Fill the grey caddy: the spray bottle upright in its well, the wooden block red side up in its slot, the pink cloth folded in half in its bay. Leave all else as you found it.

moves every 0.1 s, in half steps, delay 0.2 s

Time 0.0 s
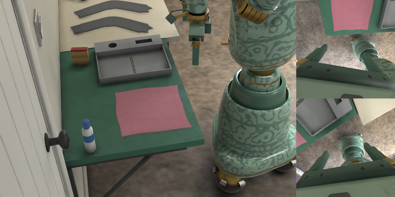C540 R530718649500600500513500599110e529650720 L532699545500600500511500599110e600622537

hold
B500502501
B501508504
L501500498 B502516507
B503523511
B504531515
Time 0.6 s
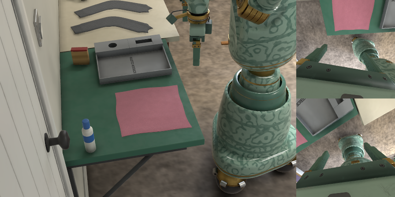C540 R530718645500600500511500599110e528650716 L533699541500600500510500599110e601622533

R501498498 B505537518
B506543521
B507549523
B507553525
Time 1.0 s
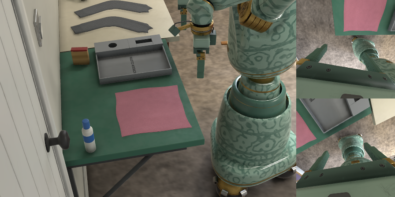C540 R526718625500600500506500600110e520650696 L534699522500600500505500600110e603622518

B507556527
B507558528
B507560529
B507559528
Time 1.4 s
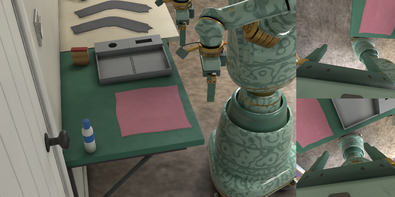C540 R522718590500600500497500600110e511650665 L540699488500600500496500600110e607622493

B507559528
B507555527
B506552525
B506548523
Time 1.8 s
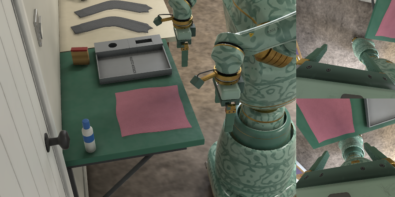C540 R521718559500600500489500599110e504650631 L547699458500600500488500599110e614622469

B506543520
B505537517
B504529514
B503522511
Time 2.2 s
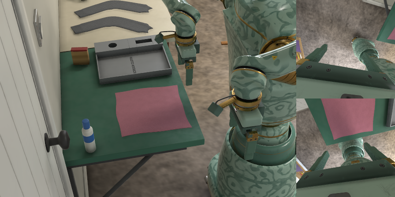C540 R522718536500600501483499599110e501650606 L554700437500600500482500598110e621622451

B502514507
B501506503
hold
hold
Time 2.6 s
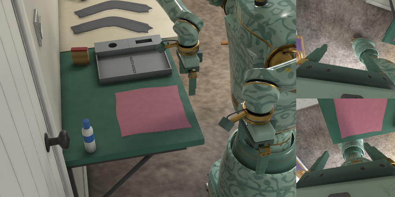C540 R523718529500600501482499598110e500650597 L556700431500600500481500598110e624622444

R479500495496496505497
R456504487495490511491
R429506482492484516500
R408506477488478521484
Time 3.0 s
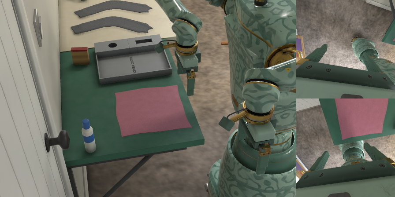C540 R518718528497600498478501598110e500651598 L556699431500600500481500598110e623622444

R394506472486476525500
R390506469485476528477e483556517
R390506469485476528500e484560519
R390506469484474526494e487558516
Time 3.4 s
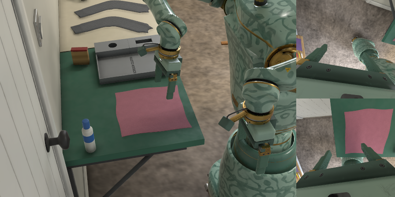C540 R497720523482598488462505592087e496660601 L556699431500600500481500598110e623622444

R392506471484474526500
R390504469484476529493
R392502468484476529500
R392504468484474529494
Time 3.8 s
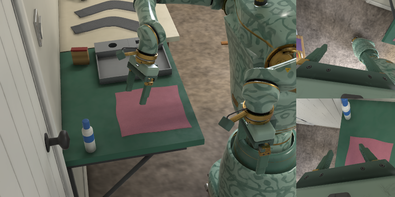C540 R474722517468591473444505583074e494672604 L556699431500600500481500598110e623622444

R399504471484476526500
R406502473484478523500
R430500481488484518500
R455498488492490513500
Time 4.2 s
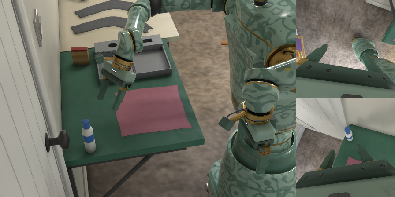C540 R452723510459581457430502571068e494683603 L556699431500600500481500598110e623622444

R480496492494496509500
R495498496496498505497
R502500499498500501497
hold
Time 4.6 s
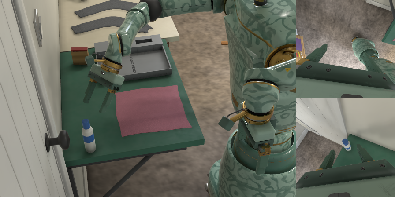C540 R446723509457577452426500568065e494686603 L556699431500600500481500598110e623622444

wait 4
R502496499
hold
hold
hold
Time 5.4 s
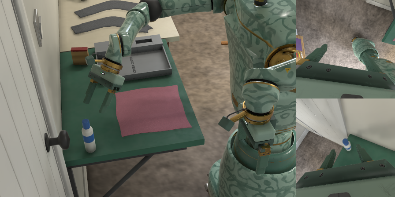C540 R446723509456576452426500568065e494686603 L556699431500600500481500598110e623622444

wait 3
R497514495
R490532490500500500496
R486552483
R481562479
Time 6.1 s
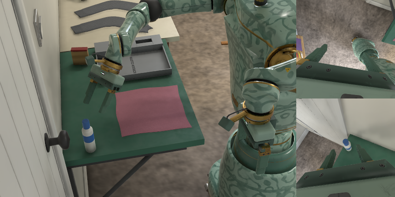C540 R445725508457576452427501568065e494688601 L556699431500600500481500598110e623622444

R479566478501500502497
R479566478501500502494
R481566477
R482562478
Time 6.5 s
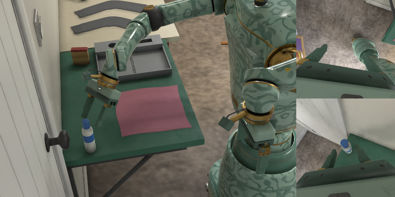C540 R441739503457577453426500568055e497695593 L556699431500600500481500598110e623622444

R487548485
R490532490
R495514496
hold
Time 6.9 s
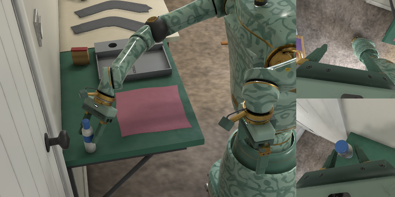C540 R437751499456577453426500568055e500700586 L556699431500600500481500598110e623622444

hold
R500498500500500500460
R500498500500500500460
R500498500500500500460
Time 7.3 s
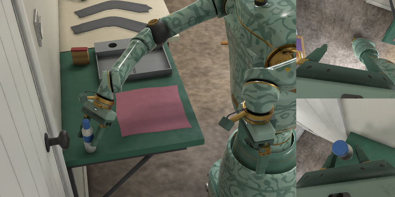C540 R437752499456577453426500568037e500700585 L556699431500600500481500598110e623622444

R501500502500500500490
R501500502500500500490
R501500502500500500490
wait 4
R500482500e494484502
R500462500
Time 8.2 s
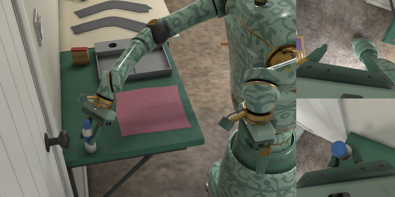C540 R437752499456577453426500568035e500700585 L556699431500600500481500598110e623622444

R500440500
R503432500
R503442500
R500462500
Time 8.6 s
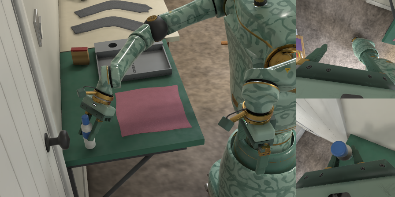C540 R437741499456577453426500568035e498695587 L556699431500600500481500598110e623622445

R500482500
R500492500
hold
hold
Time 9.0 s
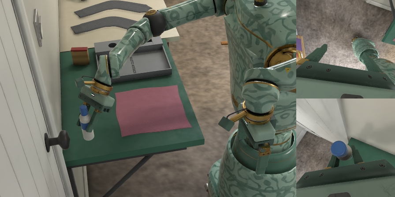C540 R437736499457577453426500568035e497692587 L556699431500600500481500598110e623622444

E498500
E482503
E454507
E419513
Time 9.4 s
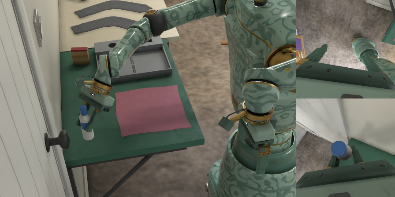C540 R437736499456577453426500568035e497692587 L556699431500600500481500598110e623622444

E389517
E371520
E370520
E384518
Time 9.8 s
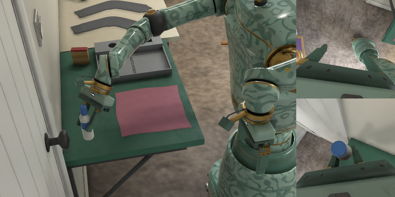C540 R437736499456577453426500568035e497692587 L556699431500600500481500598110e623622444

E412514
hold
hold
hold
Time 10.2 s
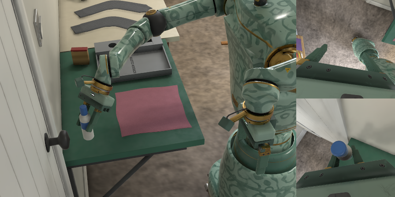C540 R437736499456577453426500568035e497692587 L556699431500600500481500598110e623622444

hold
hold
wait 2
R503486512500502500500
R505476531500504500500
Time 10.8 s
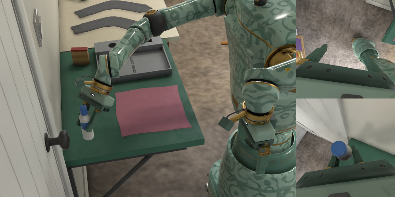C540 R437736499456577453426500568035e497692587 L556699431500600500481500598110e623622444

R507480561500508500500
R510492589500512500500e486494593
R513500606500514498500e491494606
R513502609500514498500e499496604
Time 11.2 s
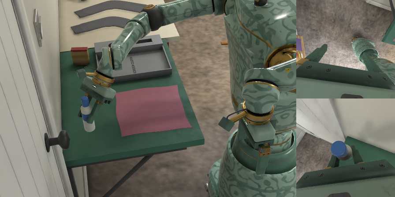C540 R439733514452576456432499573035e495691601 L556699431500600500481500598110e623622444

R513502609500514498500
R513502609500516500500
R513504609500516500500
R512504611502516498500
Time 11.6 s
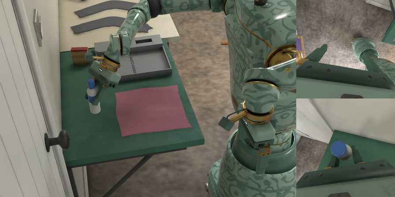C540 R441733534449576460439500579035e496690623 L556699431500600500481500598110e623622444

R515502610502516498500
R514502612500516500500
R512502611500516500500e541490584
R512502611500516498500
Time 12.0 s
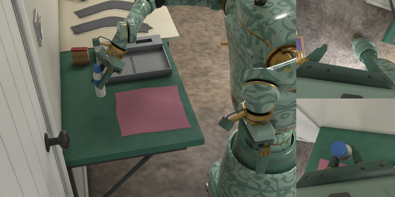C540 R444734557444576467448500586035e503690642 L556699431500600500481500598110e623622444

R513502609500516498500
R513502609500516500500
R512502611502516500500
R514502612502516500500
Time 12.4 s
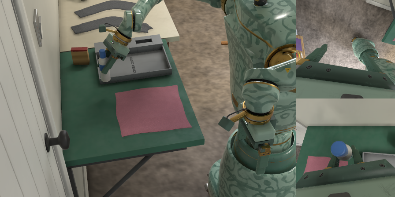C540 R446734580441576473459500591035e513689659 L556699431500600500481500598110e623622444

R513502609500514498500
R513502609500514498500
R513500609500516500500
R513500609500516500500
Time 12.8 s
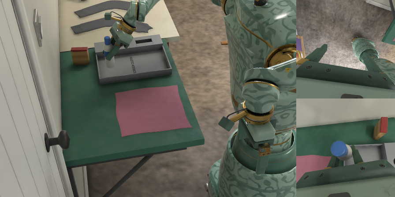C540 R449735604439577480469500595035e528687672 L556699431500600500481500598110e623622444

R513500604500514500500
R512500595500514500500
R508500571500512500500
R506500547502508500500
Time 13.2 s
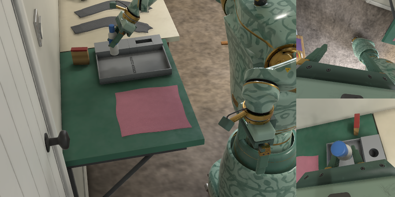C540 R452735628437577487481500598035e542684680 L556699431500600500481500598110e623622444

R504500522
hold
hold
hold
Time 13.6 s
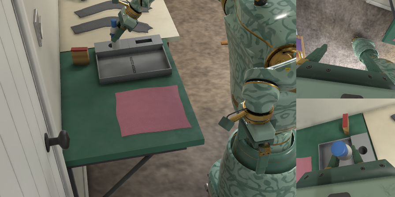C540 R453735632437577489483499599035e545683681 L556699431500600500481500598110e623622444

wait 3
R495500512496500500500
R490504527490500497500
R484508545484500495500
R481510555480500494500
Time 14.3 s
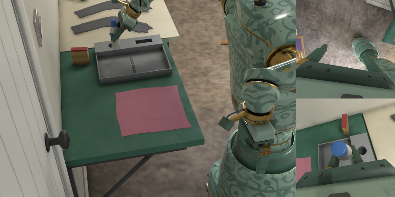C540 R451736636438577486483504598035e546682681 L556699431500600500481500598110e623622444

R481508559480500494500
R481506553484500495500
R487510537490500497500
R492514521494500499500
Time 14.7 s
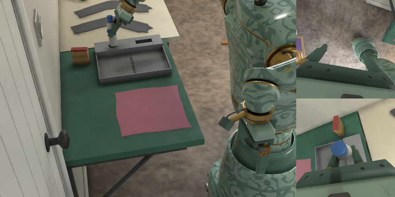C540 R447738647441577476483518597035e548682682 L556699431500600500481500598110e623622444

R497518510
R500518504
R500514504
R499508506502500500500
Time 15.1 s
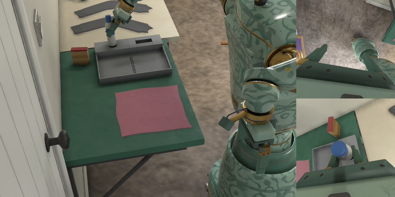C540 R446742649441577474483519597035e547683682 L556699431500600500481500598110e623622444

R502506502510500503500
R504504496518500506500
R505506490523500508500
R505506488523500510500
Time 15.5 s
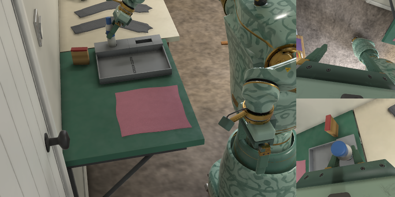C540 R447743649439577481483510598035e547683682 L556699431500600500481500598110e623622444

R503502490513500507500
hold
hold
hold
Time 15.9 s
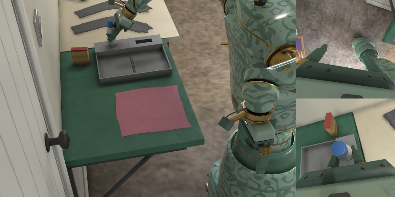C540 R447744648436576488483501598035e547683681 L556699431500600500481500598110e623622444

R502508500
R502516500
R500520500
R500520500
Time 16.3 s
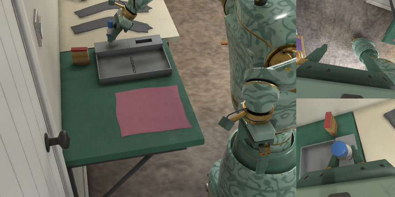C540 R447746648436576488483501598035e546684681 L556699431500600500481500598110e623622444

R500514500
R502508500500500500523
hold
hold
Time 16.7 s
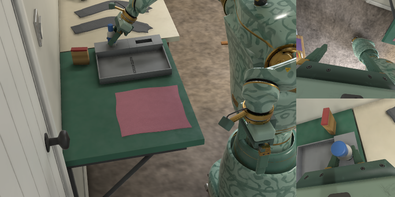C540 R447749648436576488482501598049e545685681 L556699431500600500481500598110e623622444

R500500500
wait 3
R514484503
R526468504
R538444507
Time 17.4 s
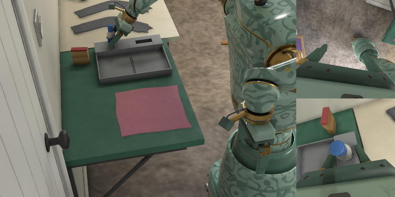C540 R447750648436576488482501598058e546684681 L556699431500600500481500598110e623622444

R542426508502502500500
R530412507
R514404501
R493406493500500496500
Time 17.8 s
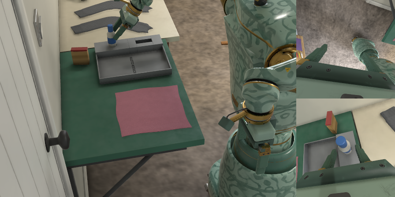C540 R455737649436576489484500599058e556679684 L556699431500600500481500598110e623622444

R475420486501502490500
R448458469502508482500
R427498458502512476500e381516458
R420528453502512474500
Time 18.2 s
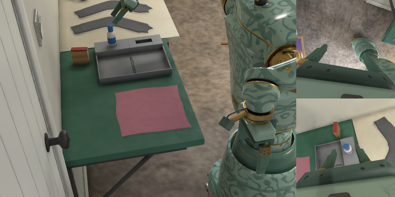C540 R452719647440579491485501599058e547680682 L556699431500600500481500598110e623622444

R422536455502512474497
R427550458502512476500
R429552458504510478500
R433554460504510478500
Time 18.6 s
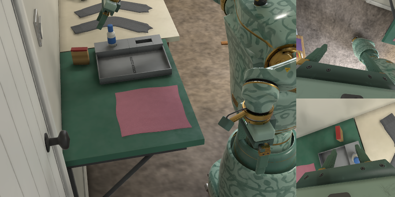C540 R435725638456590496494502600055e523683668 L556699431500600500481500598110e623622444

R441548465502510480500
R458536474501508486500
R473522484503504492500
R489510493
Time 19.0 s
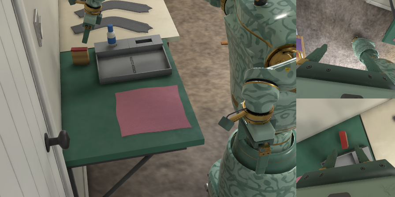C540 R421736630472596500502501600055e507685650 L556699431500600500481500598110e623622444

R496504498
hold
hold
hold
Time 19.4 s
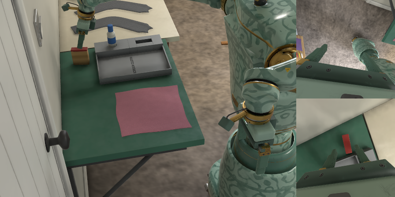C540 R420738629473596501502500600055e505686647 L556699431500600500481500598110e623622444

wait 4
R502516502500502500500
R501534506500502500490
R496552506
R490560503498500500497
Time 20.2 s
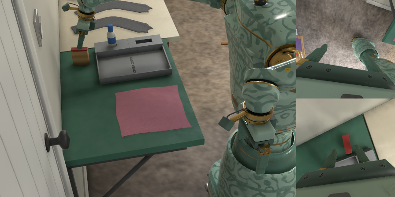C540 R420740629473596501503500600053e505687647 L556699431500600500481500598110e623622444

R488550501
R490532499
R496516500
hold
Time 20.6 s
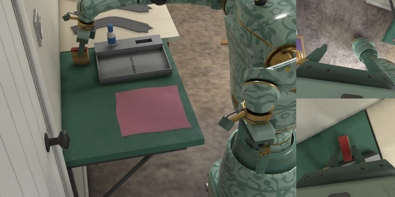C540 R418751630473596500503500600042e503692643 L556699431500600500481500598110e623622444

hold
R500498502500500500460
R500498500500500500460
R502498500500500500469
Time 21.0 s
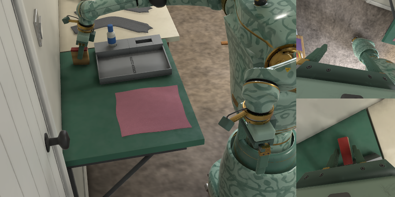C540 R417753630473596500503500600042e503692642 L556699431500600500481500598110e623622444

hold
hold
R500498500
hold
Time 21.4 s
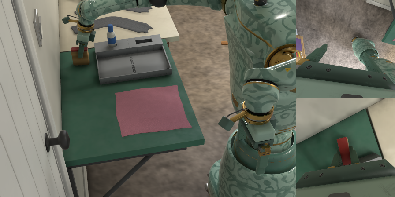C540 R418753630473596500503500600023e503692643 L556699431500600500481500598110e623622444

hold
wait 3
R502482500
R502462500
R502442500e501468510
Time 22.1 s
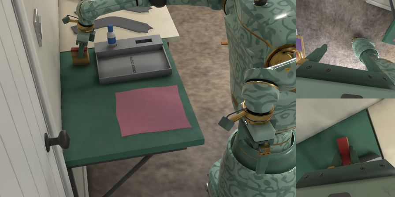C540 R417752630473596500503500600023e503692643 L556699431500600500481500598110e623622444

R502434498
R502444500
R502462500
R500480500
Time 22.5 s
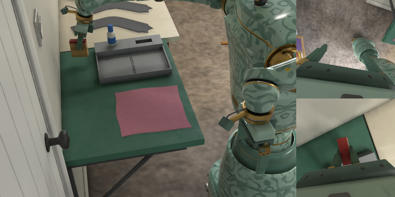C540 R418739630473596500503500600023e503686645 L556699431500600500481500598110e623622444

hold
hold
hold
R518498500
R540498497502498502500
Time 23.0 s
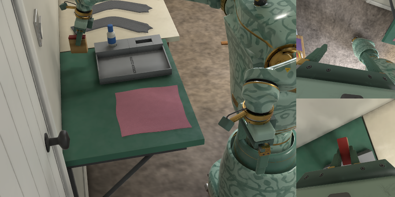C540 R417737630473596500503501600023e503685644 L556699431500600500481500598110e623622444

R567498496500494502500
R587500493498492500500
R597500496500492498500
R600500499500492498500
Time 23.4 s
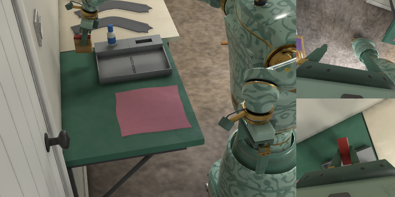C540 R430737629471596500500500600023e512685658 L556699431500600500481500598110e623622444

R602500501500492498500
R602500507498492496500
R603500513498490496500
R603500519500490498500
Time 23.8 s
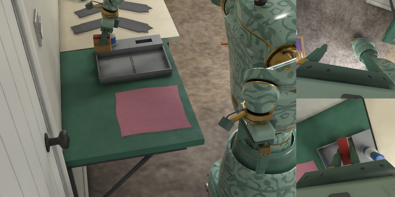C540 R451737629472596499494500600023e526684671 L556699431500600500481500598110e623622444

R600500523500492498500
R598500525500492498500
R592500526500492498500
R582500523500492498500
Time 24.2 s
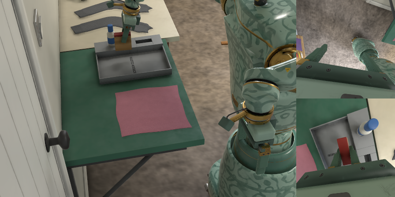C540 R469737633472596497488500599023e544682680 L556699431500600500481500598110e623622444

R561500517
R541500512
R522500506500498500500
hold
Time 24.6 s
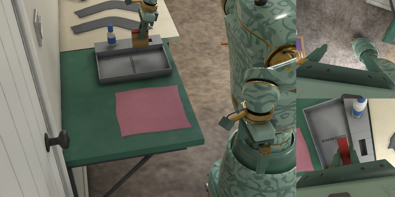C540 R484737637472596496484499599023e557679684 L556699431500600500481500598110e623622444

hold
hold
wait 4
R499500514496500500500
R497504530490500501500
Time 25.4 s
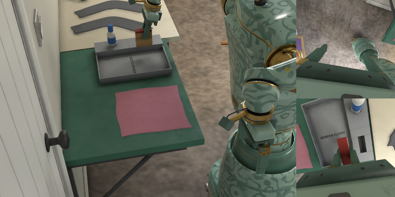C540 R486737637472596496483499599023e558678684 L556699431500600500481500598110e623622444

R494506550484500503500e545498508
R493506562482500504500
R493506562482500504500
R495508554484500505500
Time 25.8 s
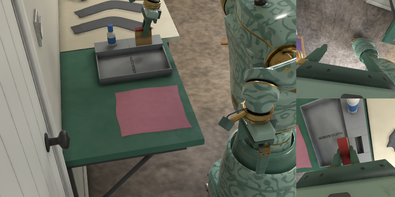C540 R485738645471595487483508598023e566678686 L556699431500600500481500598110e623622444

R499510536490500503500
R502512522496500502500
R503516510
R503516506
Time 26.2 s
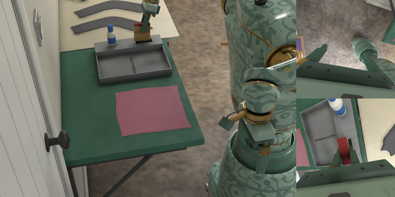C540 R484740655469593478483517597023e570677686 L556699431500600500481500598110e623622444

R507512507
R511508509
R509508507508500497500
R504510498517500493500
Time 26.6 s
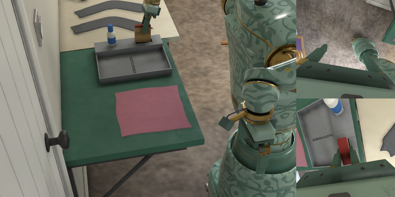C540 R485743656468592478482518597023e572677686 L556699431500600500481500598110e623622444

R497512492527498494500
R495512490527498494500
R497506494518500498500
hold
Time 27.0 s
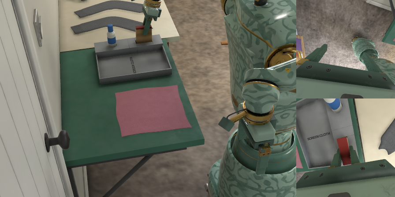C540 R486745655472596490483505598023e566677686 L556699431500600500481500598110e623622444

hold
R500498500
hold
hold
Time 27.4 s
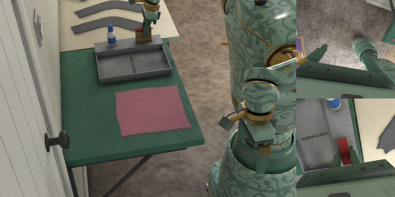C540 R486746655473596495483500599023e565677686 L556699431500600500481500598110e623622444

hold
R498498498
hold
hold
R500508500
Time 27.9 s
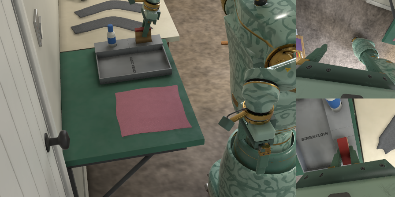C540 R485746655473596495483500599023e565677685 L556699431500600500481500598110e623622444

R500516500
R500520500
R500520500
R500516500
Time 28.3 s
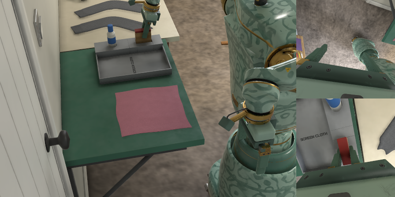C540 R485748655473596495483500599023e564678685 L556699431500600500481500598110e623622444

R500510500500500500522
hold
hold
hold
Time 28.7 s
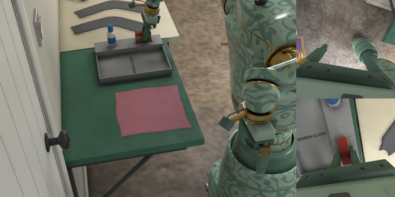C540 R485751655473596495483500599046e563678685 L556699431500600500481500598110e623622444

hold
hold
hold
hold
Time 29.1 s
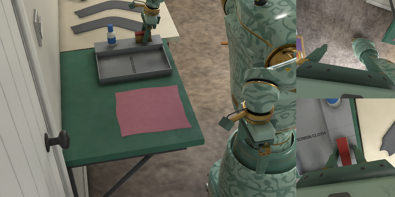C540 R485751655473596495483500599045e564678685 L556699431500600500481500598110e623622444

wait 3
R502476500 L497514510510498503500e508522479
R502452498 L490530523519496508493e514548455
R501426488 L481546538529494511500e512572435
R498416474500500498500 L471556554537496511495e502578430
R491444441501500494500 L464556565539496509500e485568437
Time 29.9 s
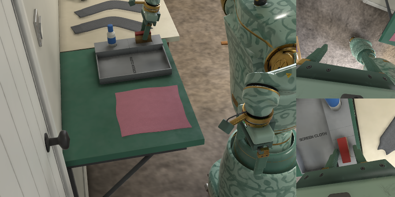C540 R485744654473596495483500599045e565677685 L555704435497599510479490597103e625631436

R484482408501500490500 L460552573540498507495
R481506392503500490500 L455544576536500505500
R484512388501502490500 L453538580534502503495
R486514386501502492500 L452530586530504499500
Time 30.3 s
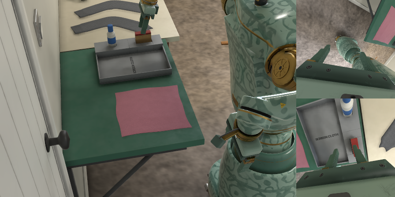C540 R482735637478597496483500599045e552679683 L545716451490591540479459589093e619645423

R485512392501500492500e400520453 L452522588526506496495
R487510415501500494500e421508457 L462514571520506498500e441608461
R491506439500500496500 L474508550512504497500e456628470
R494504451500500496500 L482504541508504497500e461672483
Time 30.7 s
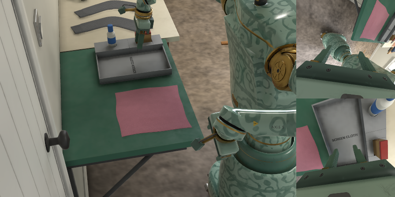C540 R479738617483599497484500599045e532683674 L537722467494583555481445581083e606664413

R494504453500500496500 L481506538508502499500e449684504
R491506441500500496500 L472506550506504497495e426646518
R487510417501500494500 L467506575505510492500e395610529
R485512396501502492500 L464506593503514490495e376580537
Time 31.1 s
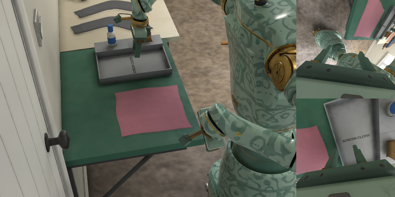C540 R477740604487599498484500599045e521685667 L531723478498579561481439577078e595698412

R484512388499502492500 L463506597499512490500e374556545
R485512390501500492500 L470502596493512489495e377534552
R486512388501500492500 L474502596487512491500e378516560
R483514390501502492500 L478504594483510492495e384500564
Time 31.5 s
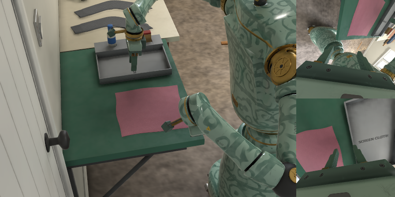C540 R474742584492600499485500599045e505686648 L524725496509579560484441579068e567711422

R483520392499502492500 L482506591478508494500e392488567
R485530396499500494500 L485508587474504496494e397476573
R486546408498500496500 L485510583468502499500e405466580
R490552427 L487512581465500505495e412460587
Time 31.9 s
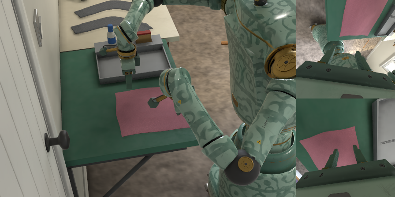C540 R470747558500600500486500599045e496689625 L519726517518588544488458590057e543708437

R492544453 L487516577465498509500e422454590
R496528476 L490518573465496513494e432452593
R499512492 L488518569464494517500e443450598
L491524557470494518500e461464585
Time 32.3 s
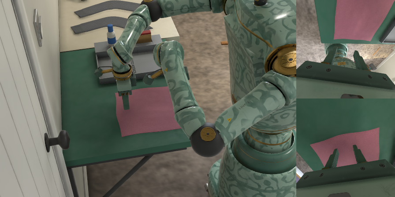C540 R468756547501600500486500599045e495694613 L516729532514597522489480597045e526698457

L497534536483496513500e483496553
L498550522493498507500e497530530
L494570522496498506500e505552531
L493582532496498506497e509562539
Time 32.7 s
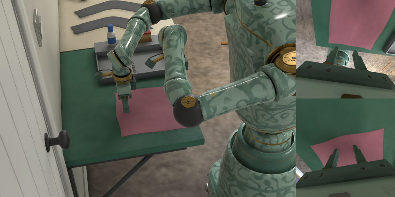C540 R468757547500600500486500599045e495695613 L514735542503600503488497599046e520696470

L490578541498498504500e510562545
L489568539498498502500e513554541
L491548529
L496526518
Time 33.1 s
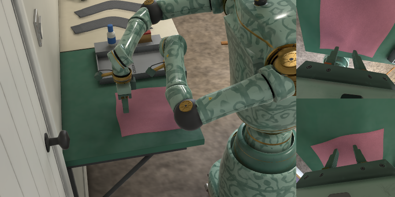C540 R468757546500600500486500599045e495695613 L512752549500600500487500599043e522708480

L499510508
L500502502
hold
hold
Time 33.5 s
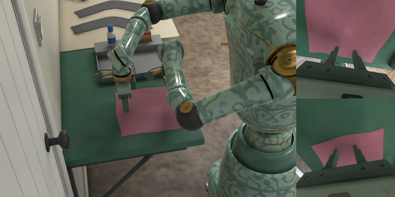C540 R468757546500600500486500599045e496695613 L511757552500600499486501599043e523710482

hold
hold
hold
L502498498
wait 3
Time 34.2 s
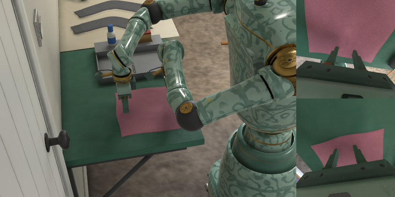C540 R468757546500600500486500599045e496695613 L511757552500600500486500599043e523710482

R506508501 L502508498
R516524499502502500500 L508524497500502500500
R520532500 L510532495
R512528499 L506530497
R502520500 L502520500
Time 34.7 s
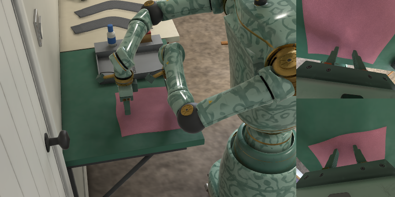C540 R470761546500600501487499599045e496697613 L512761552500600500487500599043e525713481

R500514500 L502512500
R502508498 L500510500
R502508500500500500497 L500508500502500500500
R502508500500500500496 L500506500
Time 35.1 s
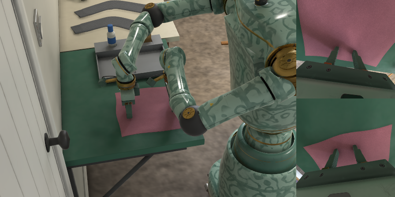C540 R471764546500600501487499599045e496698613 L513763552500600499487501599043e525715481

R500506500 L500504500
hold
R502504500
hold
R500504500500500500503
hold
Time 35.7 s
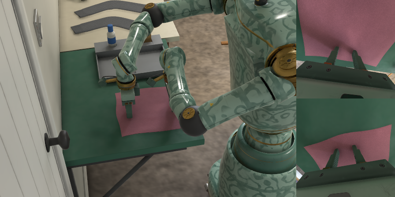C540 R471763546500600501487499599042e496698613 L513763551500600500487500599043e525715481

hold
R502504500500500500497
hold
hold
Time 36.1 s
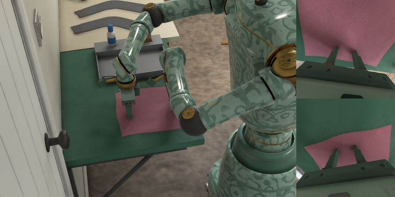C540 R471763546500600501487499599042e496698613 L513763551500600500487500599043e525715481

R500504500500500498492 L500504500500500500492
R498504500
R498504500500500500492 L498504500
L498502502502500500492
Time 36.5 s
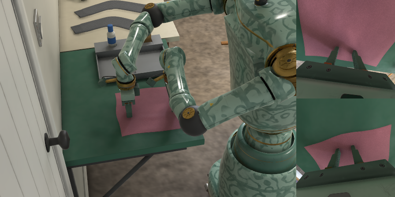C540 R471763546500600501487499599027e496698613 L513763551500600499487501599035e525715481

R500504500498500500492
L500504500502500500492
R500504502500500500492
L500504502500500500492
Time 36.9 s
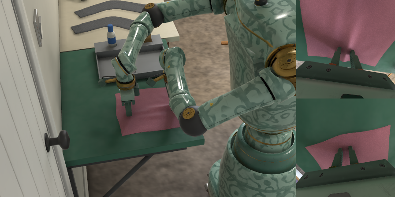C540 R471763546500600500487500599019e496698613 L512763551500600500487500599020e525715481

R500504500500500500495
L500502502500500500495
R500504500500500500497
L500504500502500500497
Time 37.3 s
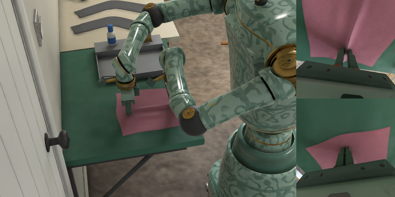C540 R471763546500600500487500599004e496698613 L512763551500600500487500599006e525715481

hold
hold
R500502500500502500540
R500502500500502500540 L500502500500500500497
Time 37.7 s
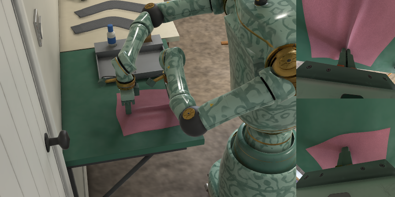C540 R470763546500600501487499599000e496698613 L512763551500600500487500599002e525715481

R500502500500500500538
R502500500
R502494502
R502484502
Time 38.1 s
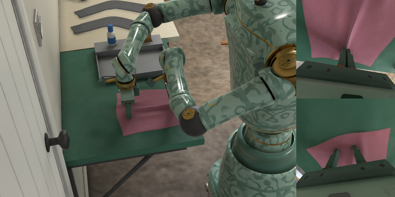C540 R470763546500600501487499599043e496698613 L512763551500600501487500599002e525715481

R500478500
R500478500
R500484500
hold
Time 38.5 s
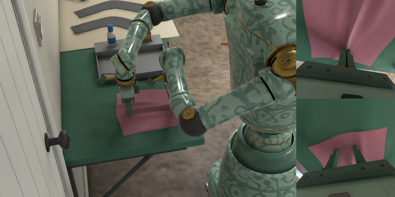C540 R471760546500600500487500599043e496696613 L512763551500600501487500599002e525715481

hold
hold
R502506500
R502516498
R502522498498500500500
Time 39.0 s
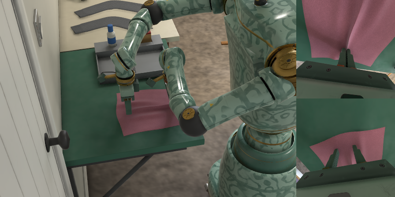C540 R471760546500600501487499599043e496696613 L512763551500600500487500599002e525715481

R502522500
R500518502
R500514500
R500512500
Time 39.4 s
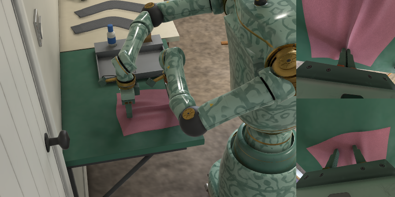C540 R471763546500600500487500599043e496698613 L512763551500600500487500599002e525715481

R500510500
R500508500
hold
R500506500
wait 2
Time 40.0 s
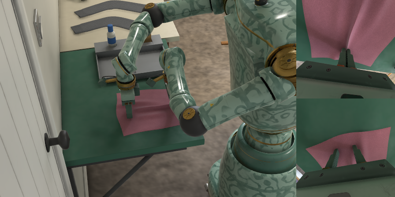C540 R471763546500600500488500599044e496698613 L512763551500600500487500599002e525715481

hold
R500506500500500500492
R498506500
R498506498498500500492
hold
R500506498498500500492
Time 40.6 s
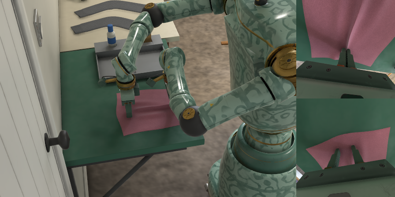C540 R471764546500600501488499599029e496698613 L512763551500600500487500599002e525715481

hold
R502506498500498500492
hold
R502506498500500500494
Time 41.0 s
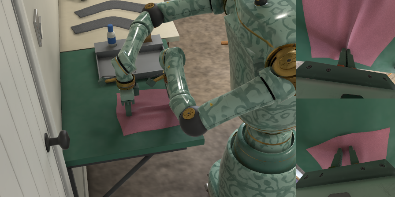C540 R470763546500600500488500599014e496698613 L512763551500600500487500599002e525715481

hold
R500506500498500500496
hold
hold
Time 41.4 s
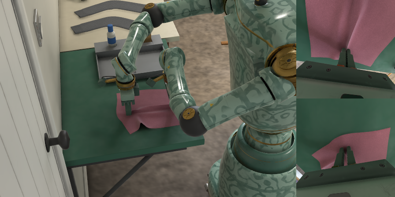C540 R470763546500600500487500599008e496698613 L512763551500600501487500599002e525715481

hold
R500506500500500500497
hold
R500506500500500500497
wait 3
R500506500500500502497
hold
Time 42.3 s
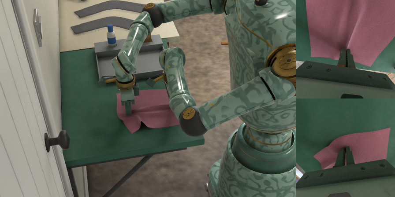C540 R470763546500600500487500599006e496698613 L512763551500600500487500599002e525715481

R500506500500500500500
hold
R500506500500500500497
R500498500 L500496500
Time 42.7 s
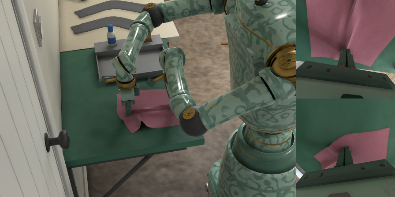C540 R470763546500600500487500599002e496698613 L512763551500600500487500599002e525715481

R500484500 L500482500
R500462500 L502462500
R502442500 L504442502
R502438500 L504438502
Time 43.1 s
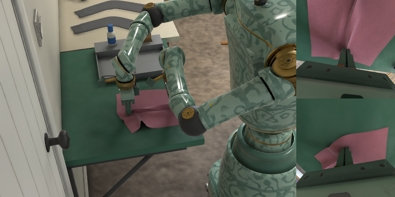C540 R470761546500600500487500599002e496696614 L512761551500600500487500599002e524712480

R502452502 L502452500e486466501
R500468502 L502470500e494482501
L502486500e498492502
hold
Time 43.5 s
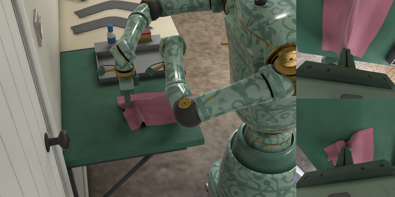C540 R471750546500600499487501599002e495690615 L512750552500600501487499599002e521704480

hold
hold
hold
R502480500 L500480502
R500460502504498502500 L496462506502500500500
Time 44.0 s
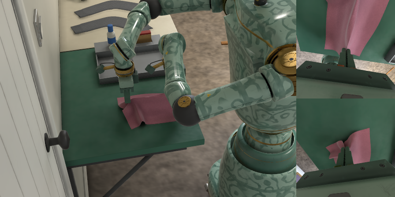C540 R471749546500600500487500599002e495690614 L512749552500600500487500599002e521704480

R491444509510492503500 L486446519508494503500
R481440514516486503500 L473438534516486505500e493476511
R472446520522482506500 L464444545522482506500e496492518
R468456523525480508500 L459456553524480506500e498504522
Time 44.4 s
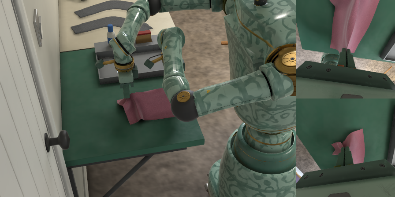C540 R468739548498600506482494598002e494682613 L509738556498600506482494598002e519697482

R466460525527478508500 L457462555525478508500e500510524
R468460525525478508500 L457464555525478508500
R468462523523480508500 L458464551525480508500
R472466520521482508500 L462466547523480508500
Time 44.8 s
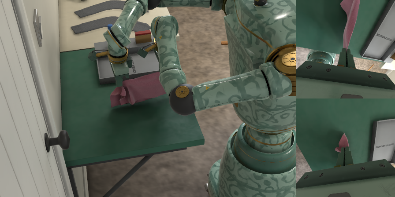C540 R462731552492597521469477592002e494674607 L501730565492598520470478593002e518698487

R479474514518486506500 L473476534517486508500
R487482509512492503500 L482486521510490505500
R494492505506496503500 L493492511506496503500
hold
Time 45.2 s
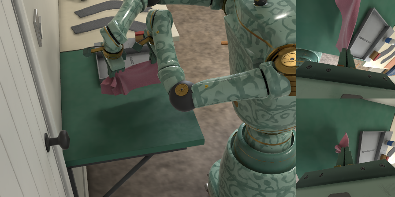C540 R456725556484593533460464584002e494670604 L494724574485593532461464585002e519698491

R502500500
hold
hold
hold
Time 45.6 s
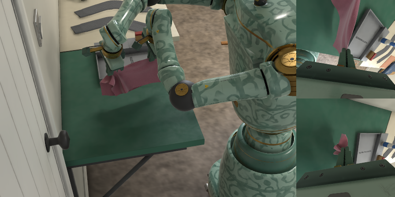C540 R456724557483592534459462583002e494670604 L493724575484593534460463584002e519698491

hold
B500499499
B503493489
B507482472
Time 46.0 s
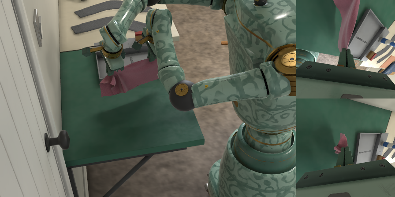C540 R456724557483593534459462583002e494670604 L493724575484593534460463584002e519698491

B510470455
B512463443
B513460438
B513461441
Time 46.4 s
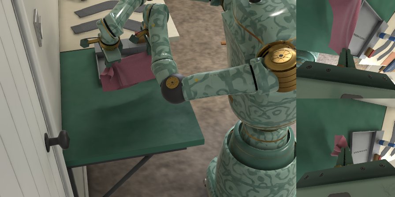C540 R452724580487592536468462587002e496670628 L491724595487593535468463587002e506699513

B511468451
B508477464
B504489483
hold
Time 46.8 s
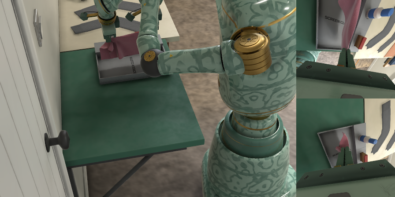C540 R451724619493593537482463591002e501670656 L492724628493593536483463591002e495698541

hold
hold
hold
hold
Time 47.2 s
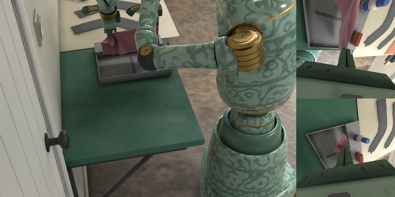C540 R452724622493592538483462591002e502670658 L492724630494593537484462591002e494699542

hold
hold
hold
hold
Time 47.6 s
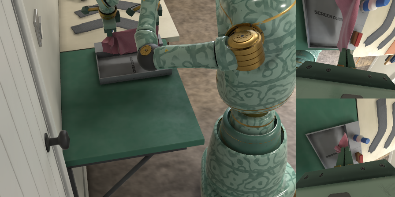C540 R452724623493593537483462591002e501670658 L492724630494593537484463591002e494698543

hold
hold
hold
hold
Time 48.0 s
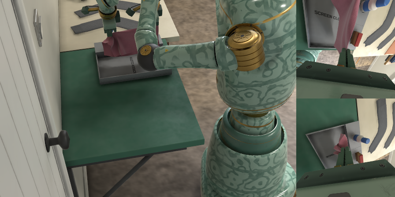C540 R451724623493593537483462591002e502670658 L492724630494593537484463591002e494698542

hold
hold
hold
hold
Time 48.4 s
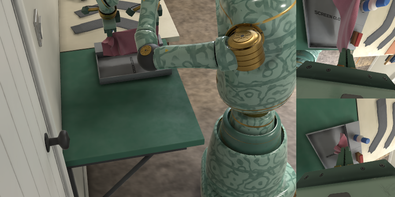C540 R451724623493593537483462591002e502670658 L492724630494593537484463591002e494698542

hold
hold
hold
hold
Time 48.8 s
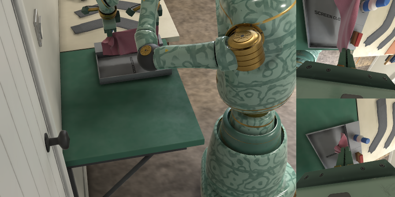C540 R451724623493593537483462591002e502670658 L492724630494593537484463591002e494698542

hold
hold
hold
hold
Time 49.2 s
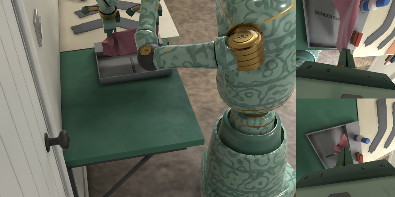C540 R451724623493593537483462591002e502670658 L492724630494593537484463591002e494698542

hold
hold
hold
hold
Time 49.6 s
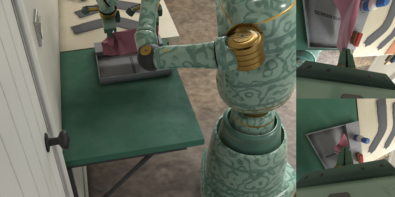C540 R451724623493593537483462591002e502670658 L492724630494593537484463591002e494698542

hold
hold
hold
hold
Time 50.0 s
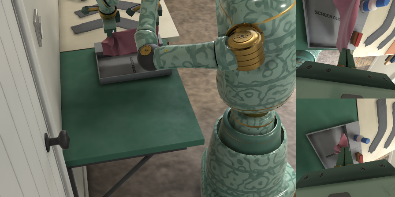C540 R451724623493593537483462591002e502670658 L492724630494593537484463591002e494698542

hold
hold
hold
hold
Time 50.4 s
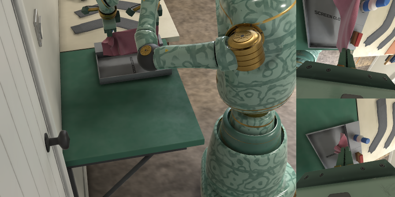C540 R451724623493593537483462591002e502670658 L492724630494593537484463591002e494698542

R493502518 L493502518
R484506536 L486508533
R478522545500502502500 L482522542502500500500
R481538538502502502500 L482536536504500501500
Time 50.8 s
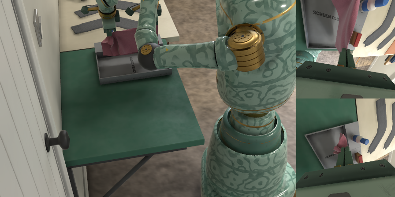C540 R449725628494593537484462591002e502672660 L490725635494593537484463592002e495698546

R491550516506500501500 L492548514507500503500
R500552492507500503500 L500554492509500502500
R506548470507500503500 L509550472509500502500
R510540459507500503500 L511542461508500500500
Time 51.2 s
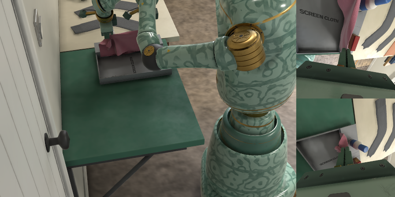C540 R448736630493591541485458590002e501678660 L489736636493591541485458590002e498706546

R512536455507500503500 L512538455506500501500
R514536455509500502500 L514536455506500501500
R514536455508500500500 L514536455506500501500
R516534454506500501500 L516536456506500501500e518546446
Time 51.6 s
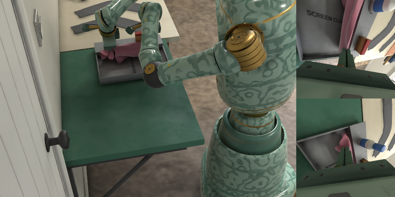C540 R450745620492588546485453587002e500683651 L491744627492588546485453587002e498715534

R518534458507500503500 L516534458506500501500
R519532460507500503500 L519534460506500501500
R519532462506500501500 L519534460506500501500
R521532461506500501500 L519532462506500501500
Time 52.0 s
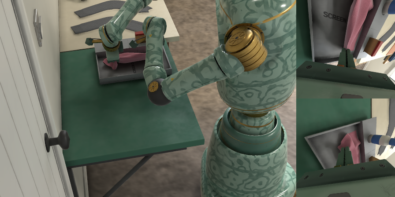C540 R454752611491586551486449585002e499687642 L495752618491586550486449585002e502724523

R518526466 L518526468506500501500
R515520475502500502500 L514522475504500501500
R508510488 L508512486
R503504495502500500500
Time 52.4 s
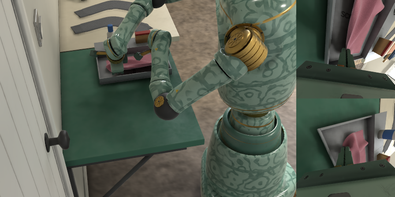C540 R457757605491584553486446583002e500690634 L498757612491584554486446583002e507730513

hold
hold
hold
hold
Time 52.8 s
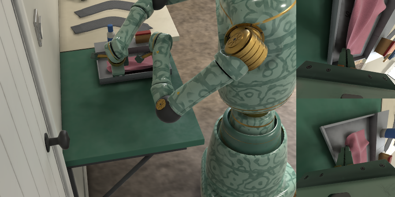C540 R457758604491584554486445583002e500691633 L498757612491584553486446583002e508731513

hold
R502498502 L500500502
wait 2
L502498500
hold
R502498498498500500500
R503494493494500499500 L502498498498500500500
R502490489487500498500 L501498496496500501500
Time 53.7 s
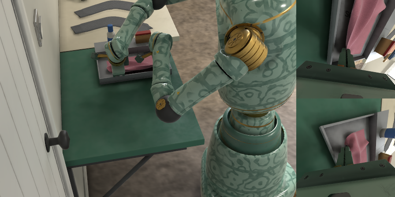C540 R457758604491584553486446583002e500690634 L498757612491584553486446583002e508731513

R503490485483500497500 L501498496494500499500
R503490483485500497500 L501498496
R504492487489500498500 L501498496496500499500
R502494491492500500500
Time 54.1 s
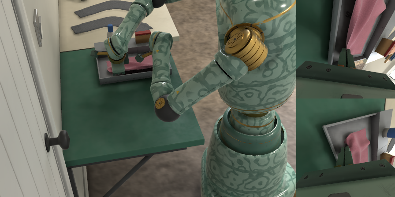C540 R458756602492589545485455588002e500689636 L498757611491586551485449585002e506729514

R502496498
hold
hold
R500498500500500500512 L502498500500500500514
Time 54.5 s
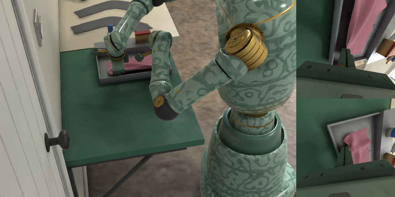C540 R458755601493591541485458589002e500689638 L498757610492587549485450585002e506729514

hold
hold
R502500500
R502498500500500500503 L502498500
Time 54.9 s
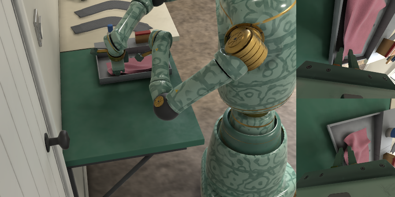C540 R458755601493591541485458589014e500689638 L499757610492587549485450585016e506729514

R503486495 L503486493
R504468489500500500503 L503470485500500500504
R504450481 L504452477
R507438472500500500513 L506440468498500500515
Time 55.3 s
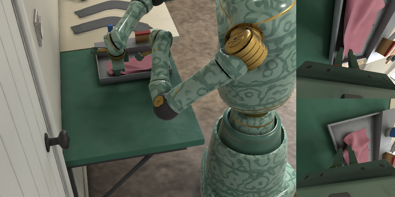C540 R458752600493591541485458590020e499687637 L499754609492587549485450585018e505727513

R508432458496500499500 L509430453490500500500
R512430445491500498511e503464471 L512424437481500498511
R513430440487500498500 L513422432479502496500
R511436443487500498506 L514428436478502494506
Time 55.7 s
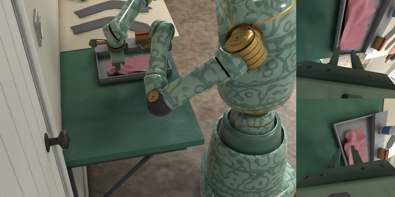C540 R460736589493593537484462591044e499678632 L501738597492590542485457589044e498715508

R510448455491500498500 L511442449481500496500
R508464466493500497500 L509458462485500497500
R505480483 L506476478
R501492496
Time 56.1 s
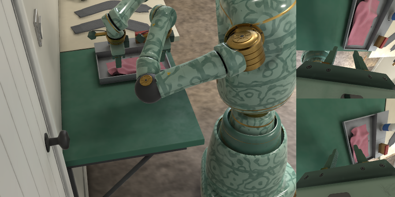C540 R462726580495595531484469594050e500672626 L503727587494595531484468593050e492697503

R500498500 L500498500
hold
hold
hold
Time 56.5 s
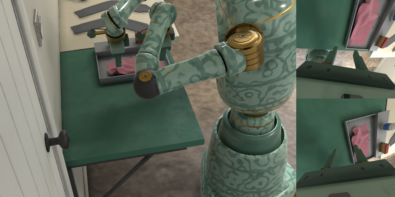C540 R461726580495595531484469594050e501672626 L503726587495595531484469594050e492696502

hold
hold
hold
hold
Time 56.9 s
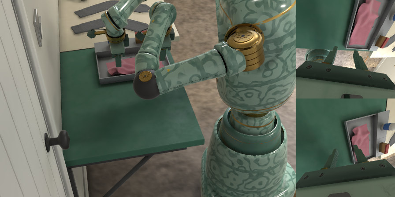C540 R461726580495595531484469594050e501672626 L503726587495595531484469594050e492696502

hold
hold
hold
hold
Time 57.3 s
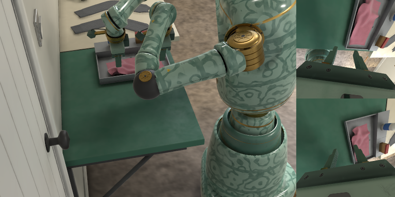C540 R461726580495595531484469594050e501672626 L503726587495595531484469594050e492696502

done
